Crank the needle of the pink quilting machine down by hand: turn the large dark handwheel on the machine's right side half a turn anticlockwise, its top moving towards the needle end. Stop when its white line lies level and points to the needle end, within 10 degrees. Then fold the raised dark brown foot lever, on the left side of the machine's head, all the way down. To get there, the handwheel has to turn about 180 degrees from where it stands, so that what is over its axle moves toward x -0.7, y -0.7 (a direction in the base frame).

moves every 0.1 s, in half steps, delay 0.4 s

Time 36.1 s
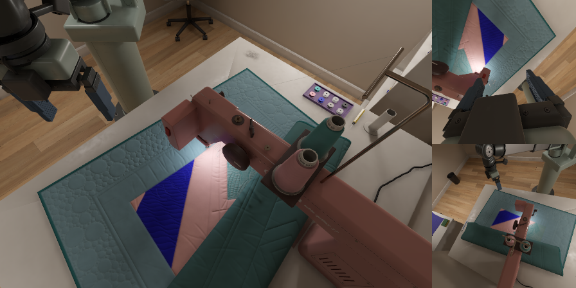C561 R441575306500600500400500497094e432528327

hold
R508506497500502498500
R517514492501504492500
R531524485505506486500
R540534480508510481500
R552542479512516477500
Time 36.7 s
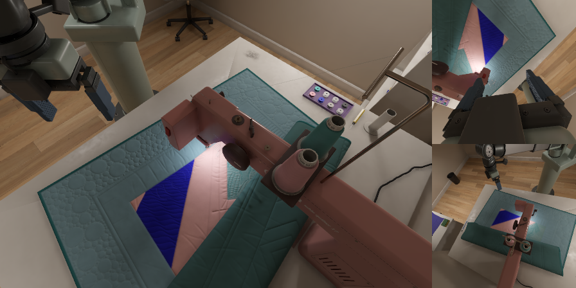C561 R441575306500600500400500497094e432527327

R557544483516518474500
R557546485520520474500
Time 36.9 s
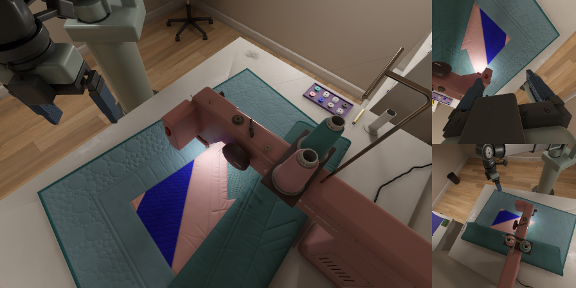C561 R443577305503600501400503499094e432529327

R555544485524520474500
R553542487526520474500
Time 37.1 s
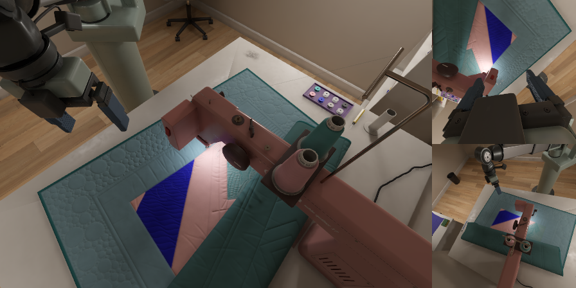C561 R448581303511599504401511503094e432532323

R549536489526518476500
R549536491530516477500
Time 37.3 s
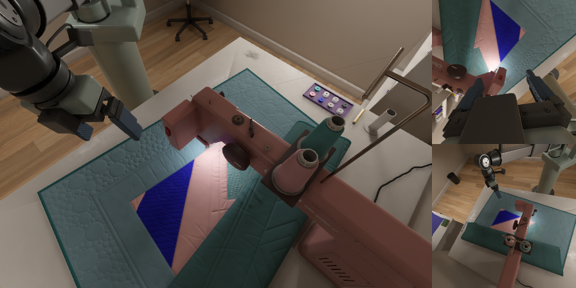C561 R454585301520598509402519510094e433537319

R549534491532516479500
R546530494530514481500
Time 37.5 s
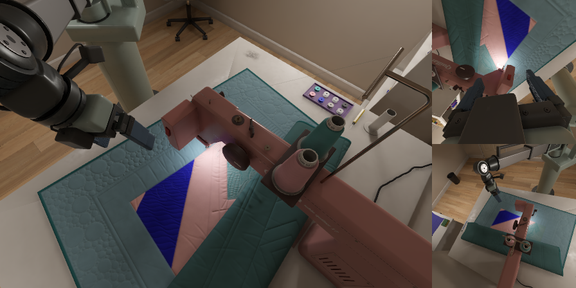C561 R459590300529594515406526519094e433542314

R544530496530514481500
R544528496534512481500
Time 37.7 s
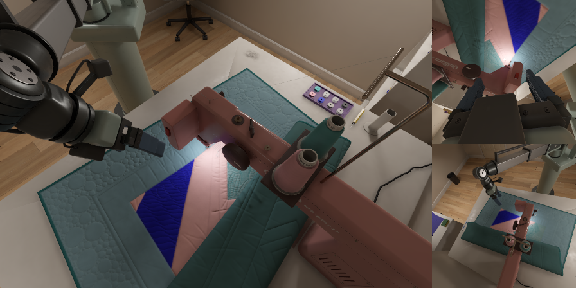C561 R465594299539590522410532528094e433548310

R544526494537510483500
R544524494535510485500
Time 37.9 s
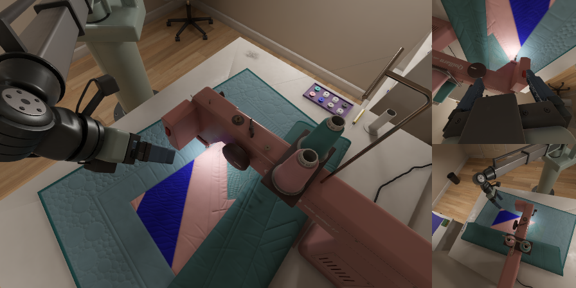C561 R470597298546584530414534537094e434554305

R542524494535508485500
R540522496535508485500
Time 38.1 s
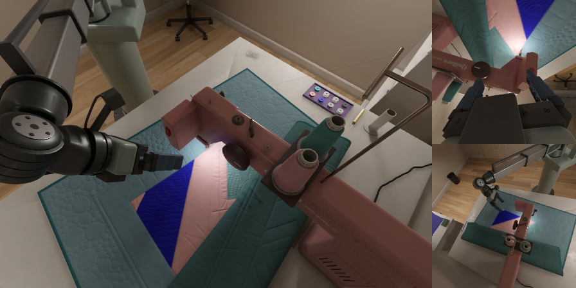C561 R474600298553577536418535545094e435560301

R538522495537506485500
R538518497537506487500
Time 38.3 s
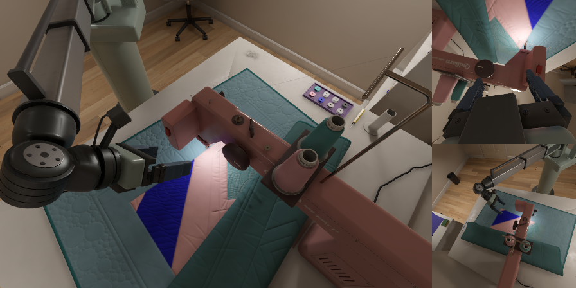C561 R479603297558568544422534552094e436567296

R539522492539504486500
R539518492537504485500
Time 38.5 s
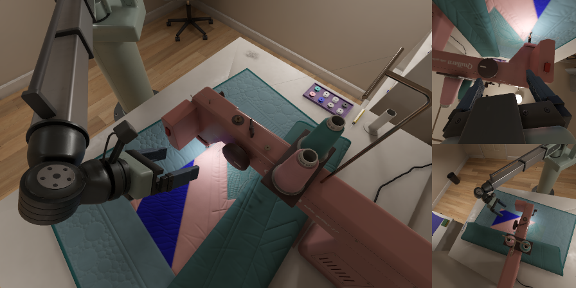C561 R483605297563559550425531558094e437573292

R537520491537506485500
R535516493537506487500
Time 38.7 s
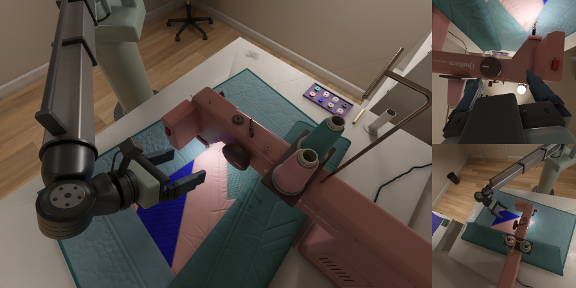C561 R487607296567549556428527564094e439581288

R535518491539506486500
R531514491535504487500
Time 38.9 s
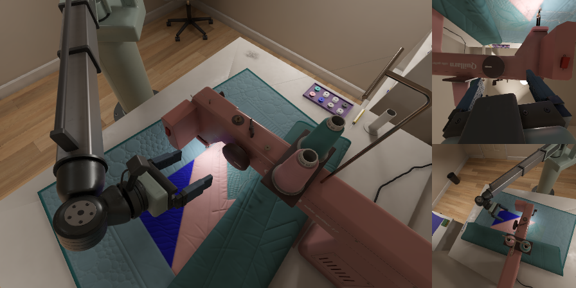C561 R491609296570538561430521568094e441588285

R527514489531504489500
R519508492521504492500
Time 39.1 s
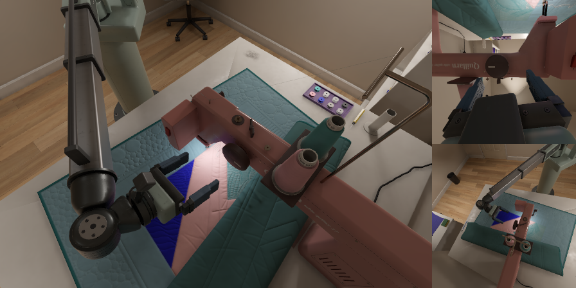C561 R494611295573526563432515572094e443596282

R514506495516504495500
R508502497510504497500
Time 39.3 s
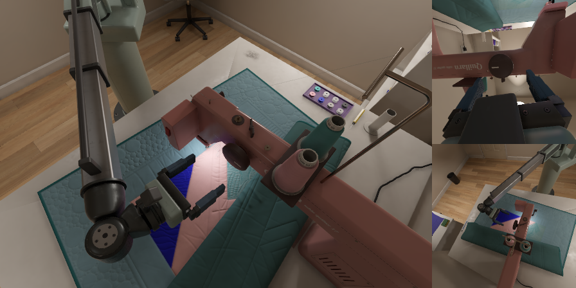C561 R498613294575514565434509575094e445604280

hold
R500500500500500500500
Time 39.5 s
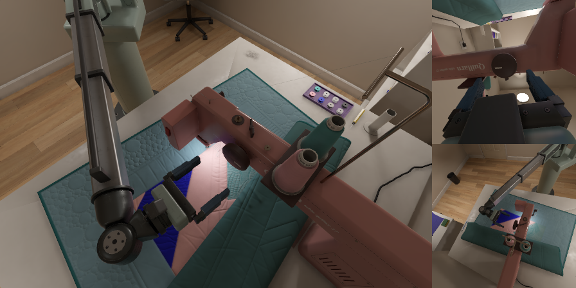C561 R501614293576505565435503576094e447611279

hold
R500500500
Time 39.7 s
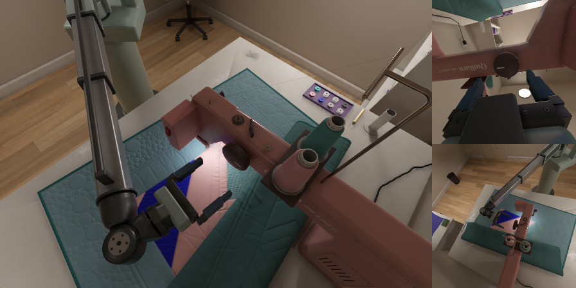C561 R502614293577501564436500577094e448614279

R507500505500498500500
R515500513500496500500
R529502528500492500500
R540502543500488500500
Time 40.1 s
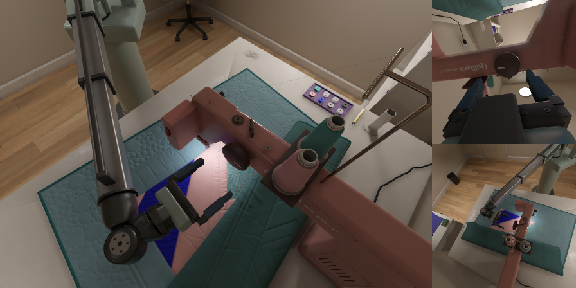C561 R502615293577500564436500577094e448615279

R549502552500486500500
R547502552500488500493
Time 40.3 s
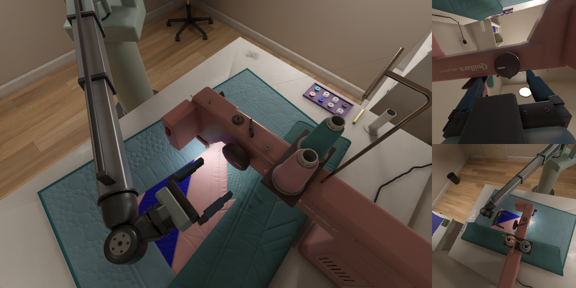C561 R502614293577500564436500577094e448615279

R540502547500490500500
R527500534500492500500
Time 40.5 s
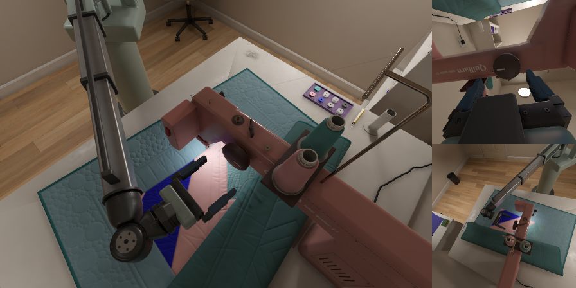C561 R505615295575500566434500575094e451615280

R516500519
hold
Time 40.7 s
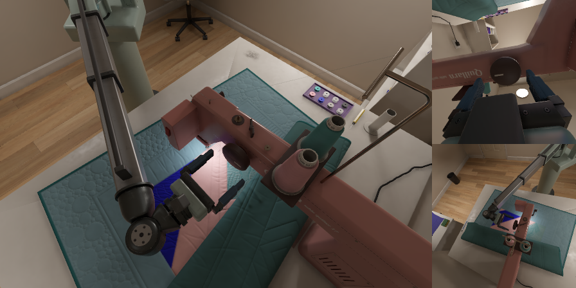C561 R510615300572500569431500572094e458615283

R502500502
R500500500500500500480
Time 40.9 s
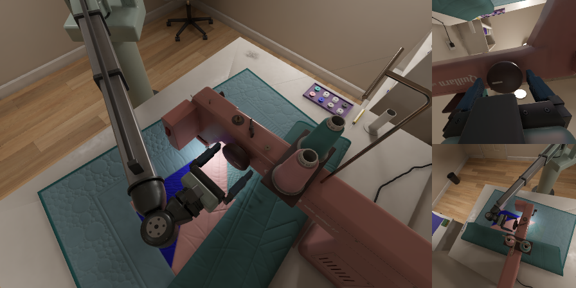C561 R514615306569500572428500569094e463615287

hold
hold
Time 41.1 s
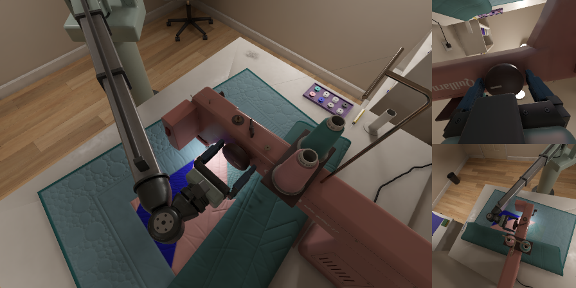C561 R516615308568500573427500568087e465615288

hold
hold
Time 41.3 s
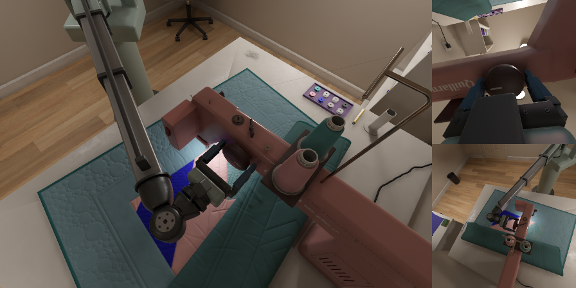C561 R516615308568500573427500568087e466615288

hold
R500500500491500489500
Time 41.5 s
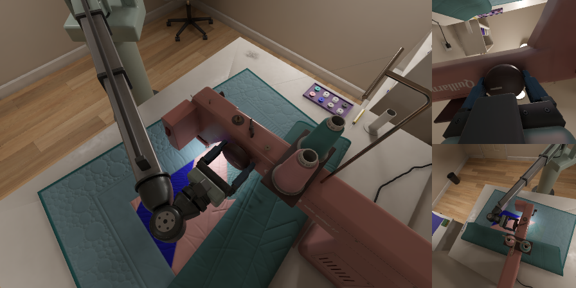C561 R516615308568500573427500568079e466615288

R500500500478500476500
R500500500458500456500
R500500500442500439500
R498500500433500430500
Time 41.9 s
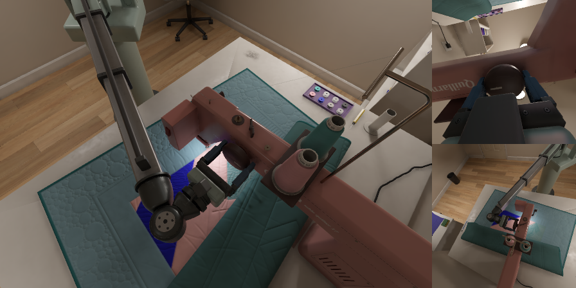C561 R516615308568500573427500568079e466615288

R498500500431500426500
R498500500429500424500
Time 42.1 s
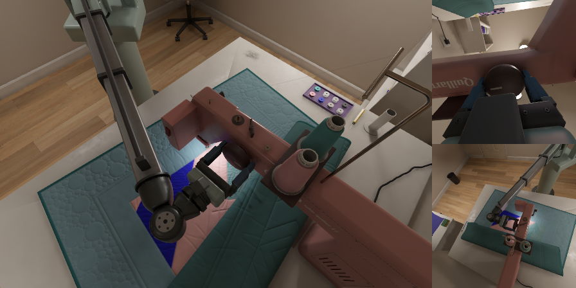C561 R516615308568500573427510568079e466616288

R498500500429500424500
R498500500429500424500
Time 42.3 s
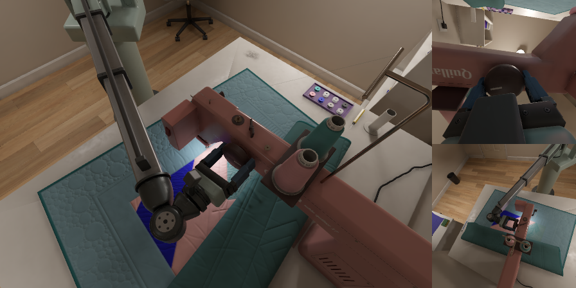C561 R516615308568500573432538563079e466615288

R498500500427500422500
R498500500429500422500
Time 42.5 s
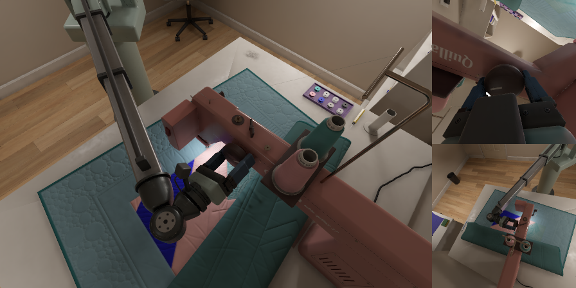C561 R516615308568500573446568550079e466615288

R498500500429500424500
R498500500429500422500
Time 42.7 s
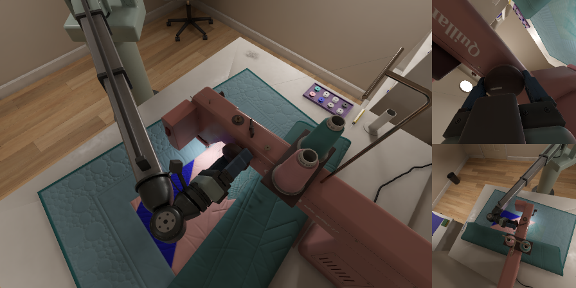C561 R516615308568500573467589530079e466615288

R498500500429500422500
R498502500429500424500
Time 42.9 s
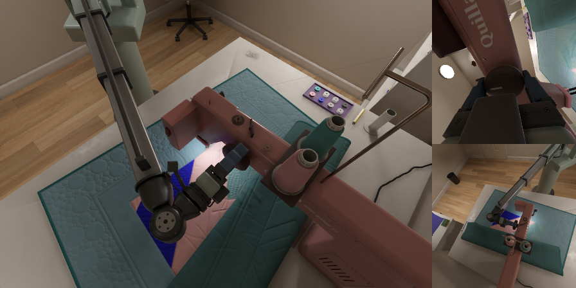C561 R516615308568500573494600506079e466615288

R498502500429500424500
R498502500433500428500
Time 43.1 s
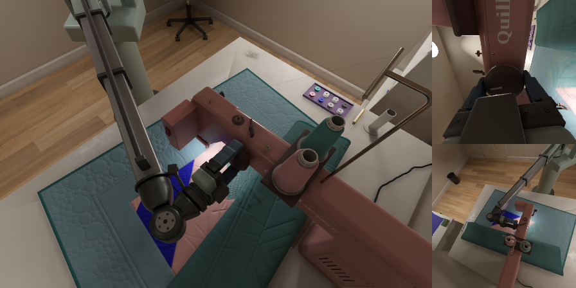C561 R516615308568500573520596481079e466615288

R498502500436500432500
R498502500451498448500
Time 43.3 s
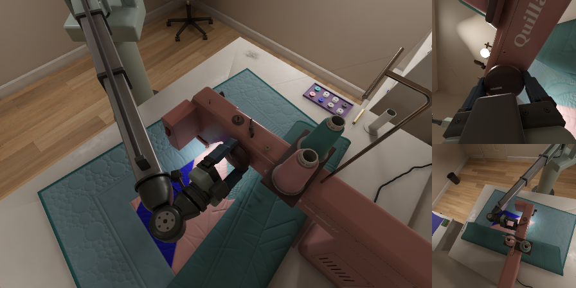C561 R516615308568500573544580459079e466615288

R498502500467498465500
R498502500484498483500
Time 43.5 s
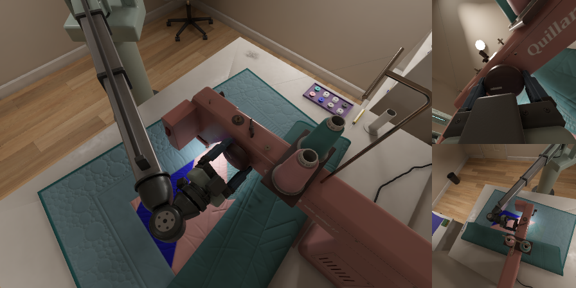C561 R516615308568500573562552442079e466615288

hold
hold
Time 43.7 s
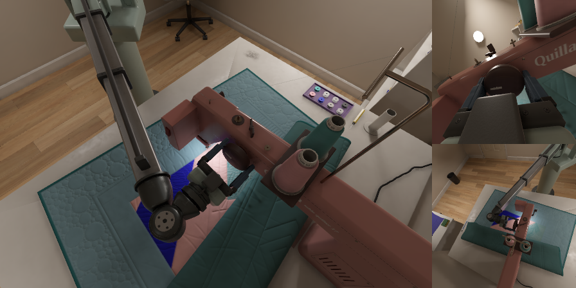C561 R516615308569500573571522433079e466615288

R500502500500498500515
hold
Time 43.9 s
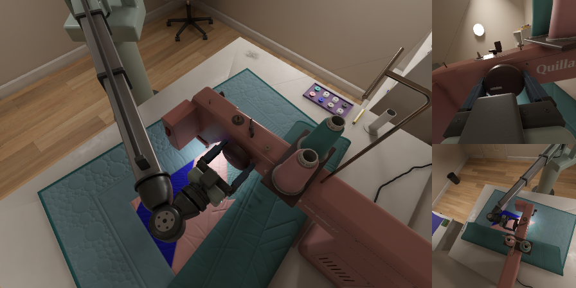C561 R516615308569500573573503432079e466615288

hold
hold
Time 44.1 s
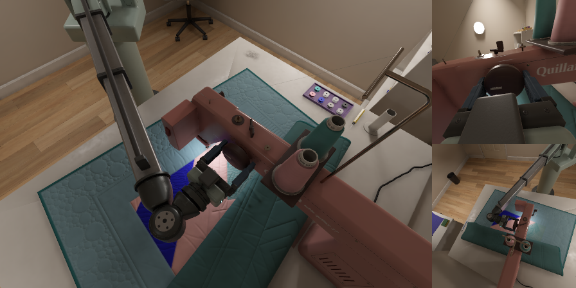C561 R516615308569500573573499431079e466615288

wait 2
R498500498500500502500
R491498493500504504500
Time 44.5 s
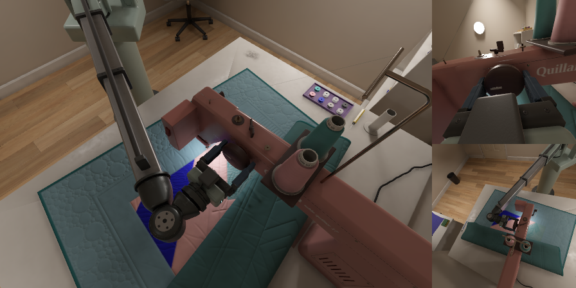C561 R516615308569500573573499431079e466615288

R485494485499510506500
R480490482497514514500
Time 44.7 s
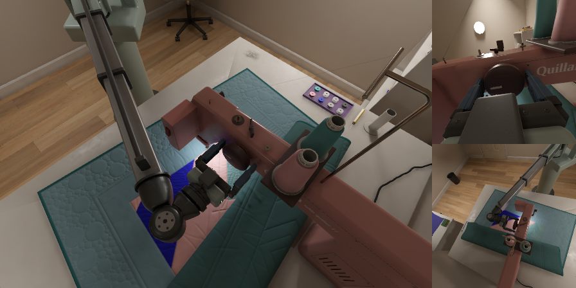C561 R516615308568500573573499432093e466615288

R476488482496516520500
R473484486494520527500
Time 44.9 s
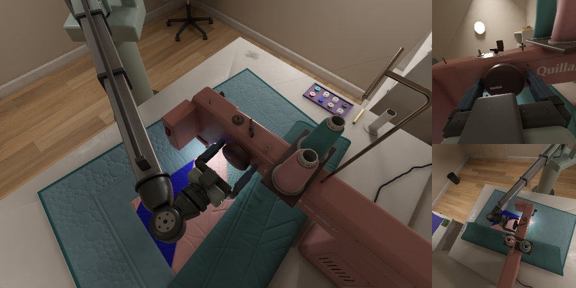C561 R516615308568500573573500432094e466615288

R471480491495522533500
R472476499493520535500
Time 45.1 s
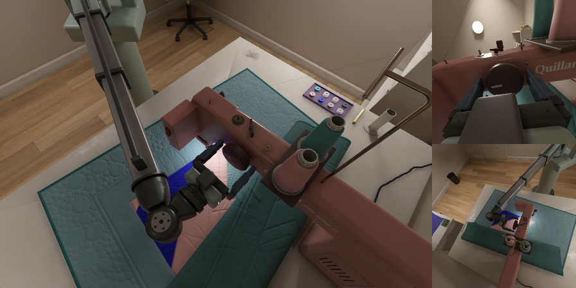C561 R515615307570502571571501430094e463614288

R474478502493520535460
R473474511493520537460
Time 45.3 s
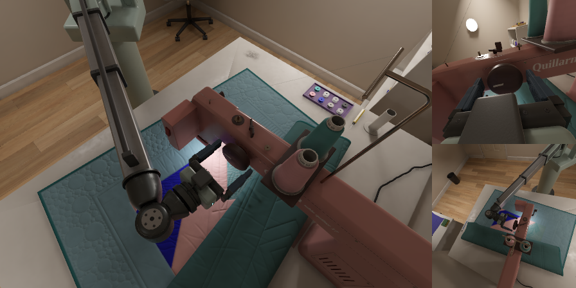C561 R513613305574508567567505426094e459610289

R473476515495520537460
R474474518495518537500
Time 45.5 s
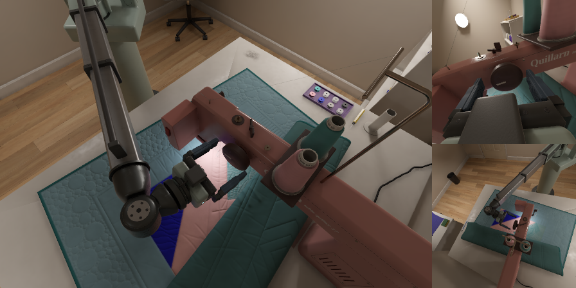C561 R510611304577517561560510421094e455603291

R476474522495518537460
R477468530495518537460
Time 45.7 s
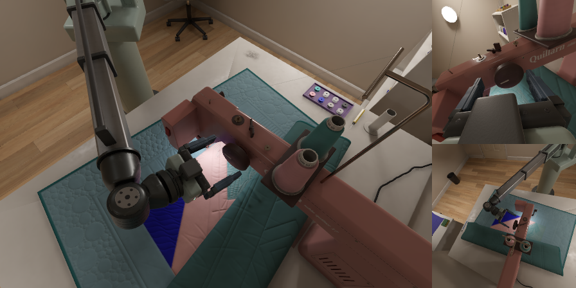C561 R507609304579528555553515417094e451595295

R479472532497518534460
R479470536495520535460
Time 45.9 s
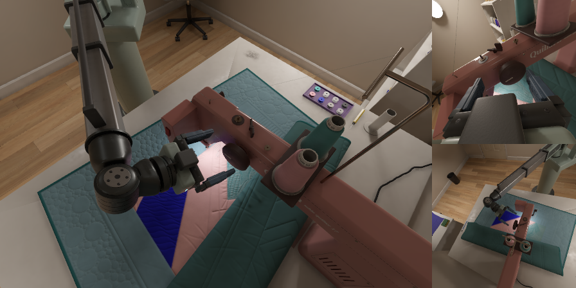C561 R504606305578540549545520413091e449587300

R483472538495520535460
R486472541495520535460
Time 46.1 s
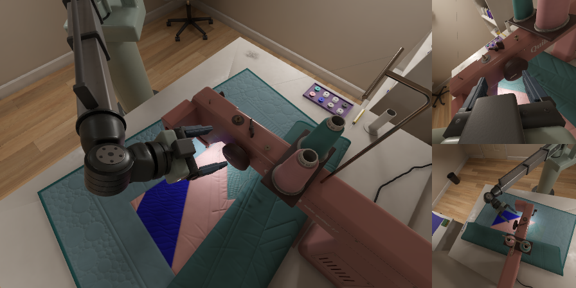C561 R501604307575551543536524410073e448579305

R488476543495520535463
R490478545493522535500
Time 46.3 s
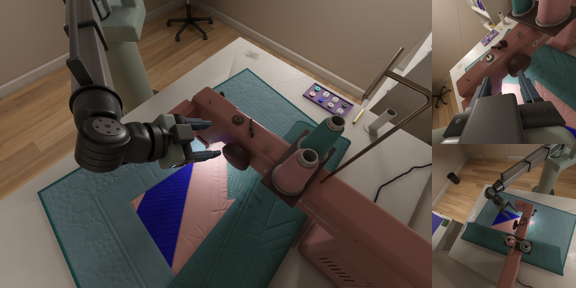C561 R499600311571560538527526407055e448571311

R492478543491524533500
R498480544491524531500
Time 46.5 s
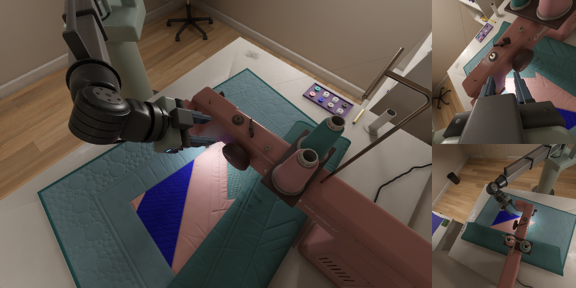C561 R497598315565569531517527405037e449564318

R500482544491524531500
R504488542491524531500
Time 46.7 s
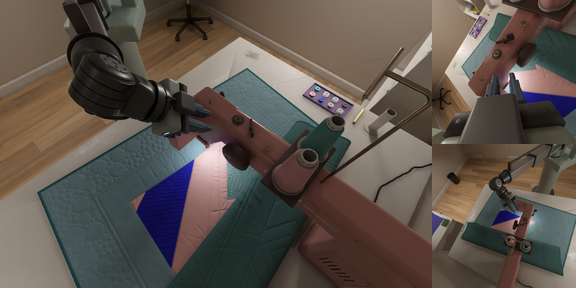C561 R496595319558577526506527404019e451557325

R506488540491524531500
R512492541491526529500
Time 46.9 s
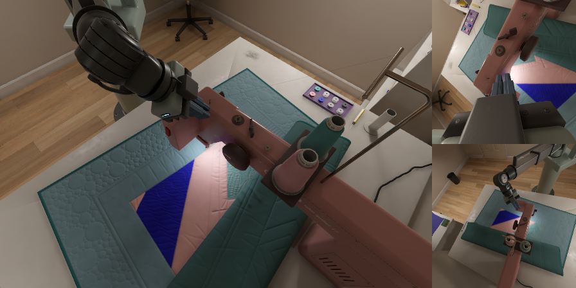C561 R495593323551584519495524403001e454552333

R515496537489528529500
R519498536487528529500
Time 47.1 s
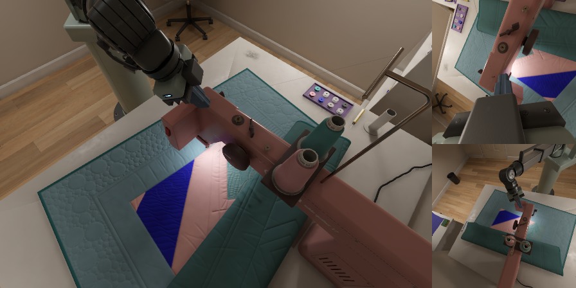C561 R495591328542590511484520403000e458547342

R521498536487526529500
R525504536486526527500
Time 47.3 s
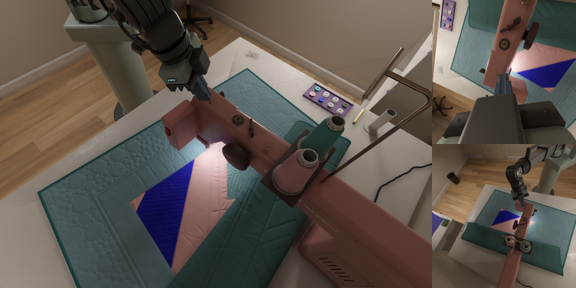C561 R495590332533594505474514404000e463544349

R532508537486528527500
R535516535486528525500
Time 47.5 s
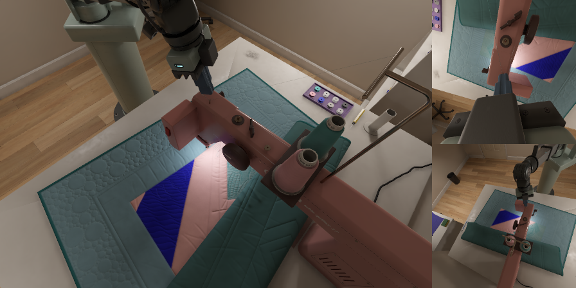C561 R497589336524597499464507407000e469542356

R539520537486526525500
R537530533488522523500
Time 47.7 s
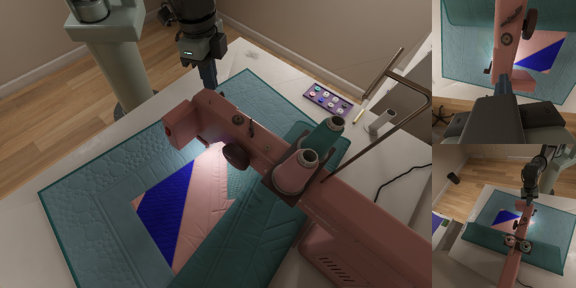C561 R499589339513599492455499411000e477541362

R535538529492520519500
R524540520495514512500
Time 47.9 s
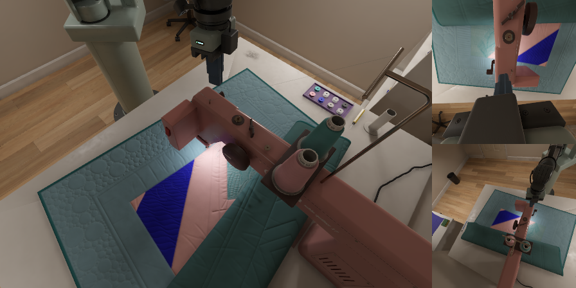C561 R502590343502599486447490416000e485542369

R515534515497506506500
R504520504
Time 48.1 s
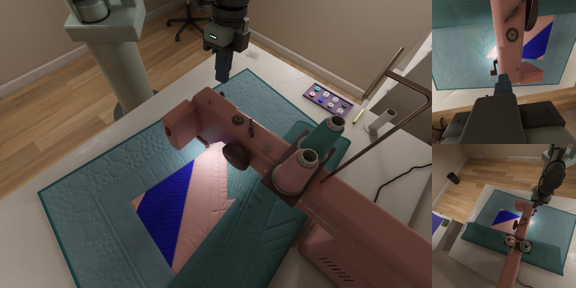C561 R506592347492598481440480422000e494544374

R502508502500500500500
hold
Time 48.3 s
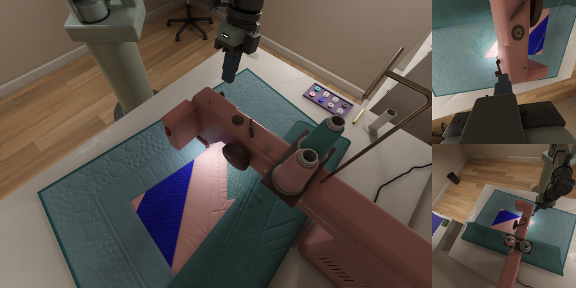C561 R509596350484596479436473428000e501548378

hold
R500508496
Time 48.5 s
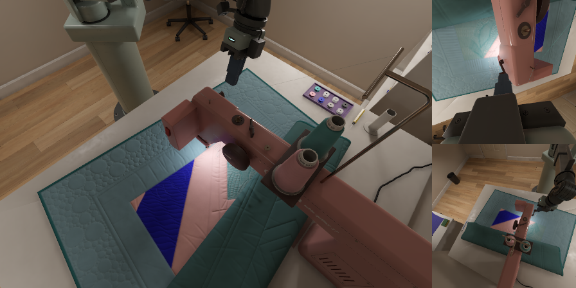C561 R511599352480596478435470430000e505552380

R499520492
R497534488
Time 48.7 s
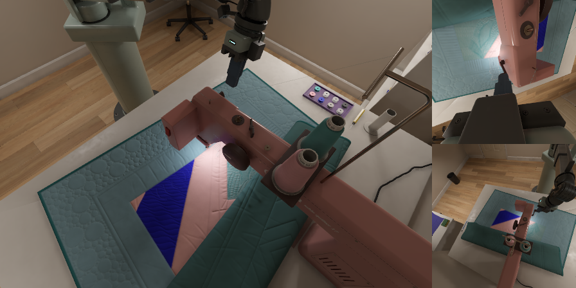C561 R511600352480595478435470430000e505553380

R495542488
R488546495
R482544506
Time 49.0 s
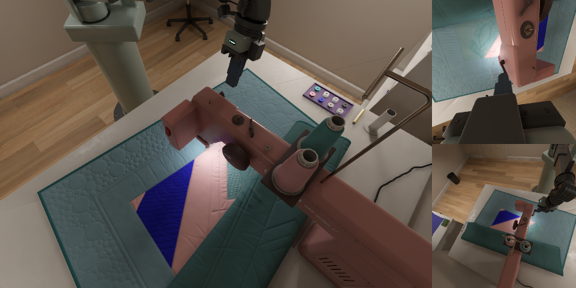C561 R511601352480596478435470430000e505553380

R477536514
R476528520
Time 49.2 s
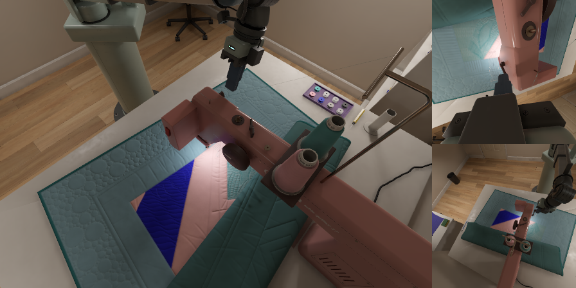C561 R511604351480596478435470430000e505556379

R476528522
R478530520
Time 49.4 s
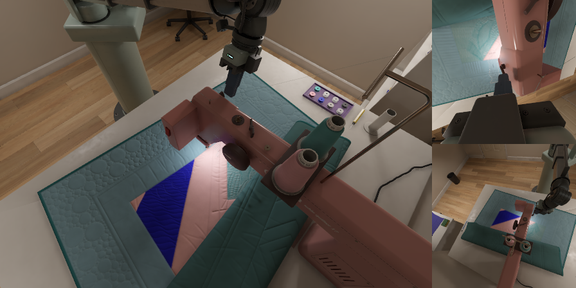C561 R510609350480596478435470430000e504560378

R483532514
R487534511
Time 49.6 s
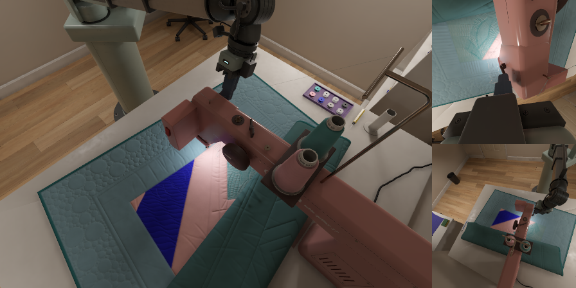C561 R508612351480596478435470430000e502564380

R493530507
R496522504
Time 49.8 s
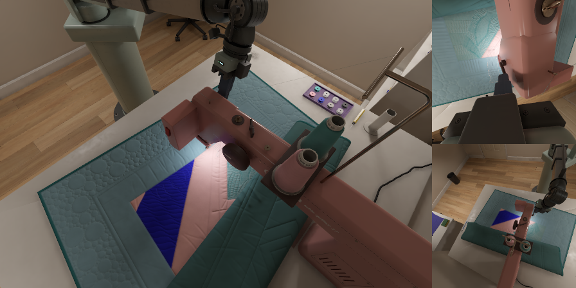C561 R505615353480596478435470430000e499566382

R500512500
R500506500
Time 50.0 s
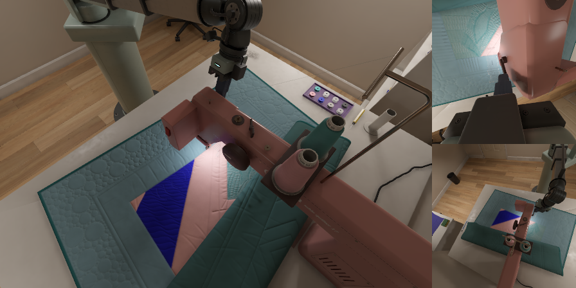C561 R503618355480596478435470430000e497569384

hold
hold
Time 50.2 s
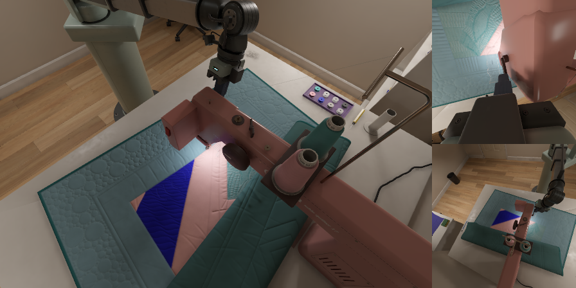C561 R503622356480596478435470430000e496572385

R507492507
R514474517498500498540
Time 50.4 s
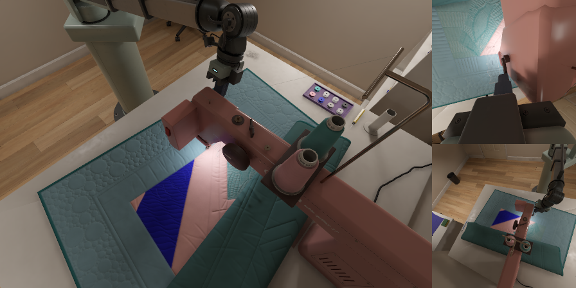C561 R502623356480595478435470430000e496573385

R521450536495500494540
R527434550493500493540
R532424567493500493540
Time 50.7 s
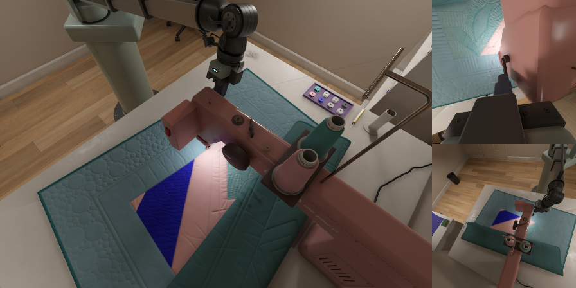C561 R502623356480595478435470430000e496573385

R533426573495500494540
R531430577496500496540
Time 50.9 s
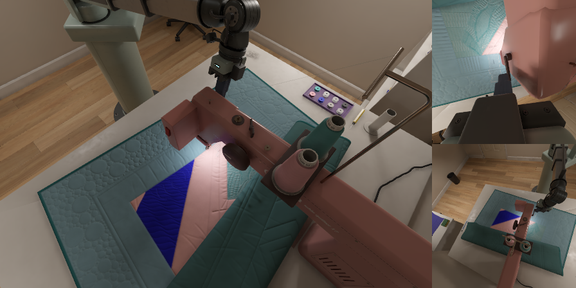C561 R504619358481595477435470430000e497571387

R529438572496500496540
R521456556498500496540
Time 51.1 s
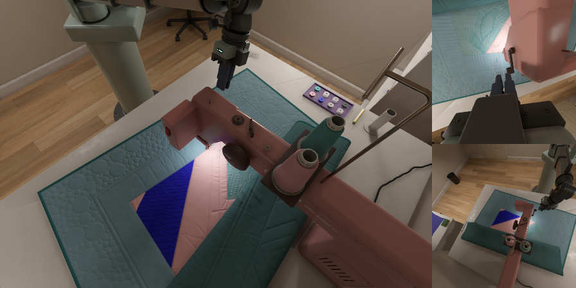C561 R507612364484595475434470431013e498566392

R514470539500500498540
R508486519500500500540
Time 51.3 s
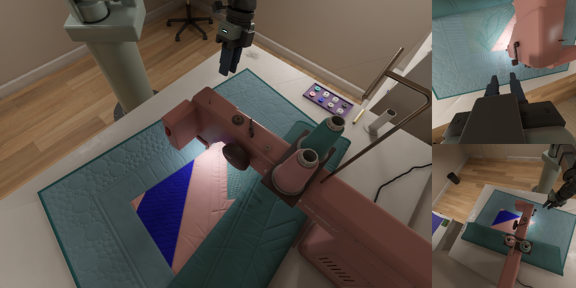C561 R510604372485595473433471431031e499559400

hold
hold
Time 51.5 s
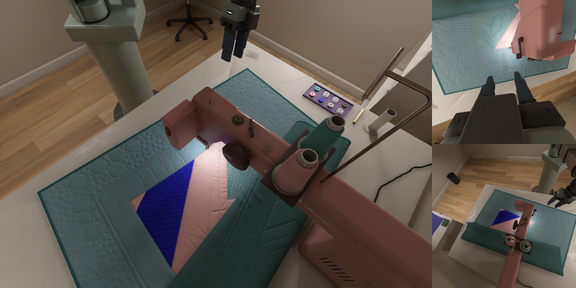C561 R513598379487595472433470432049e501553407

hold
hold
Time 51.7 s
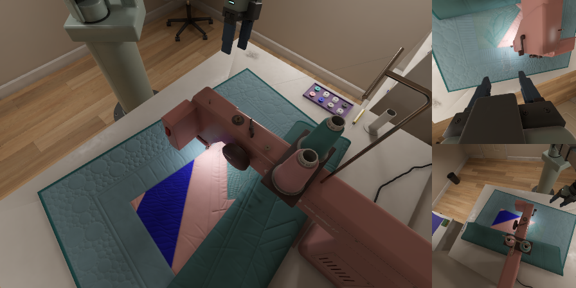C561 R514596382487595472433471432067e502550411

hold
hold
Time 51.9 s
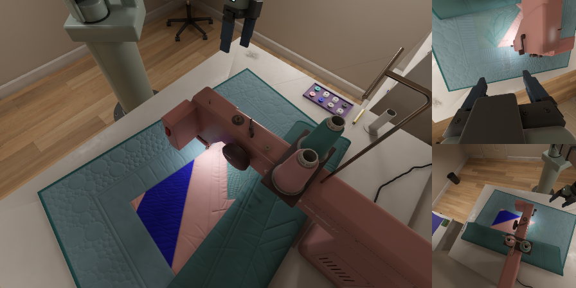C561 R514596382487595471433470432085e503550412

hold
hold
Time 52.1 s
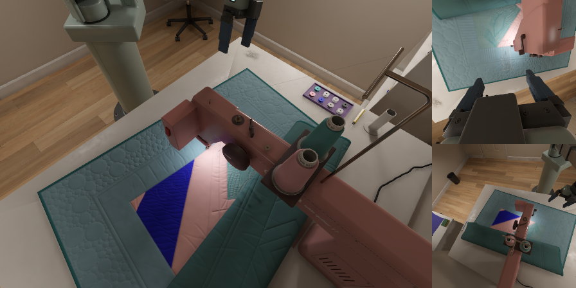C561 R514596382487595471433470432093e503550412

hold
hold
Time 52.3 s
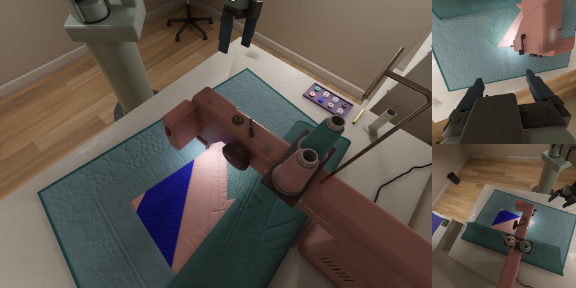C561 R514596382487595472433470432093e503550412

hold
hold
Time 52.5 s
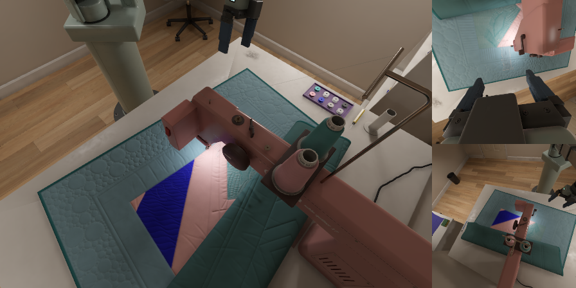C561 R514596382487595472433470432093e503550412

hold
hold
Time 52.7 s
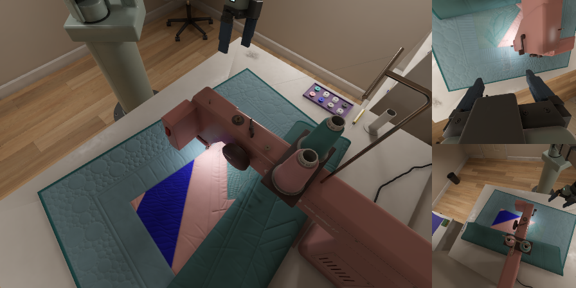C561 R514596382487595472433470432093e503550412

hold
hold
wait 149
done
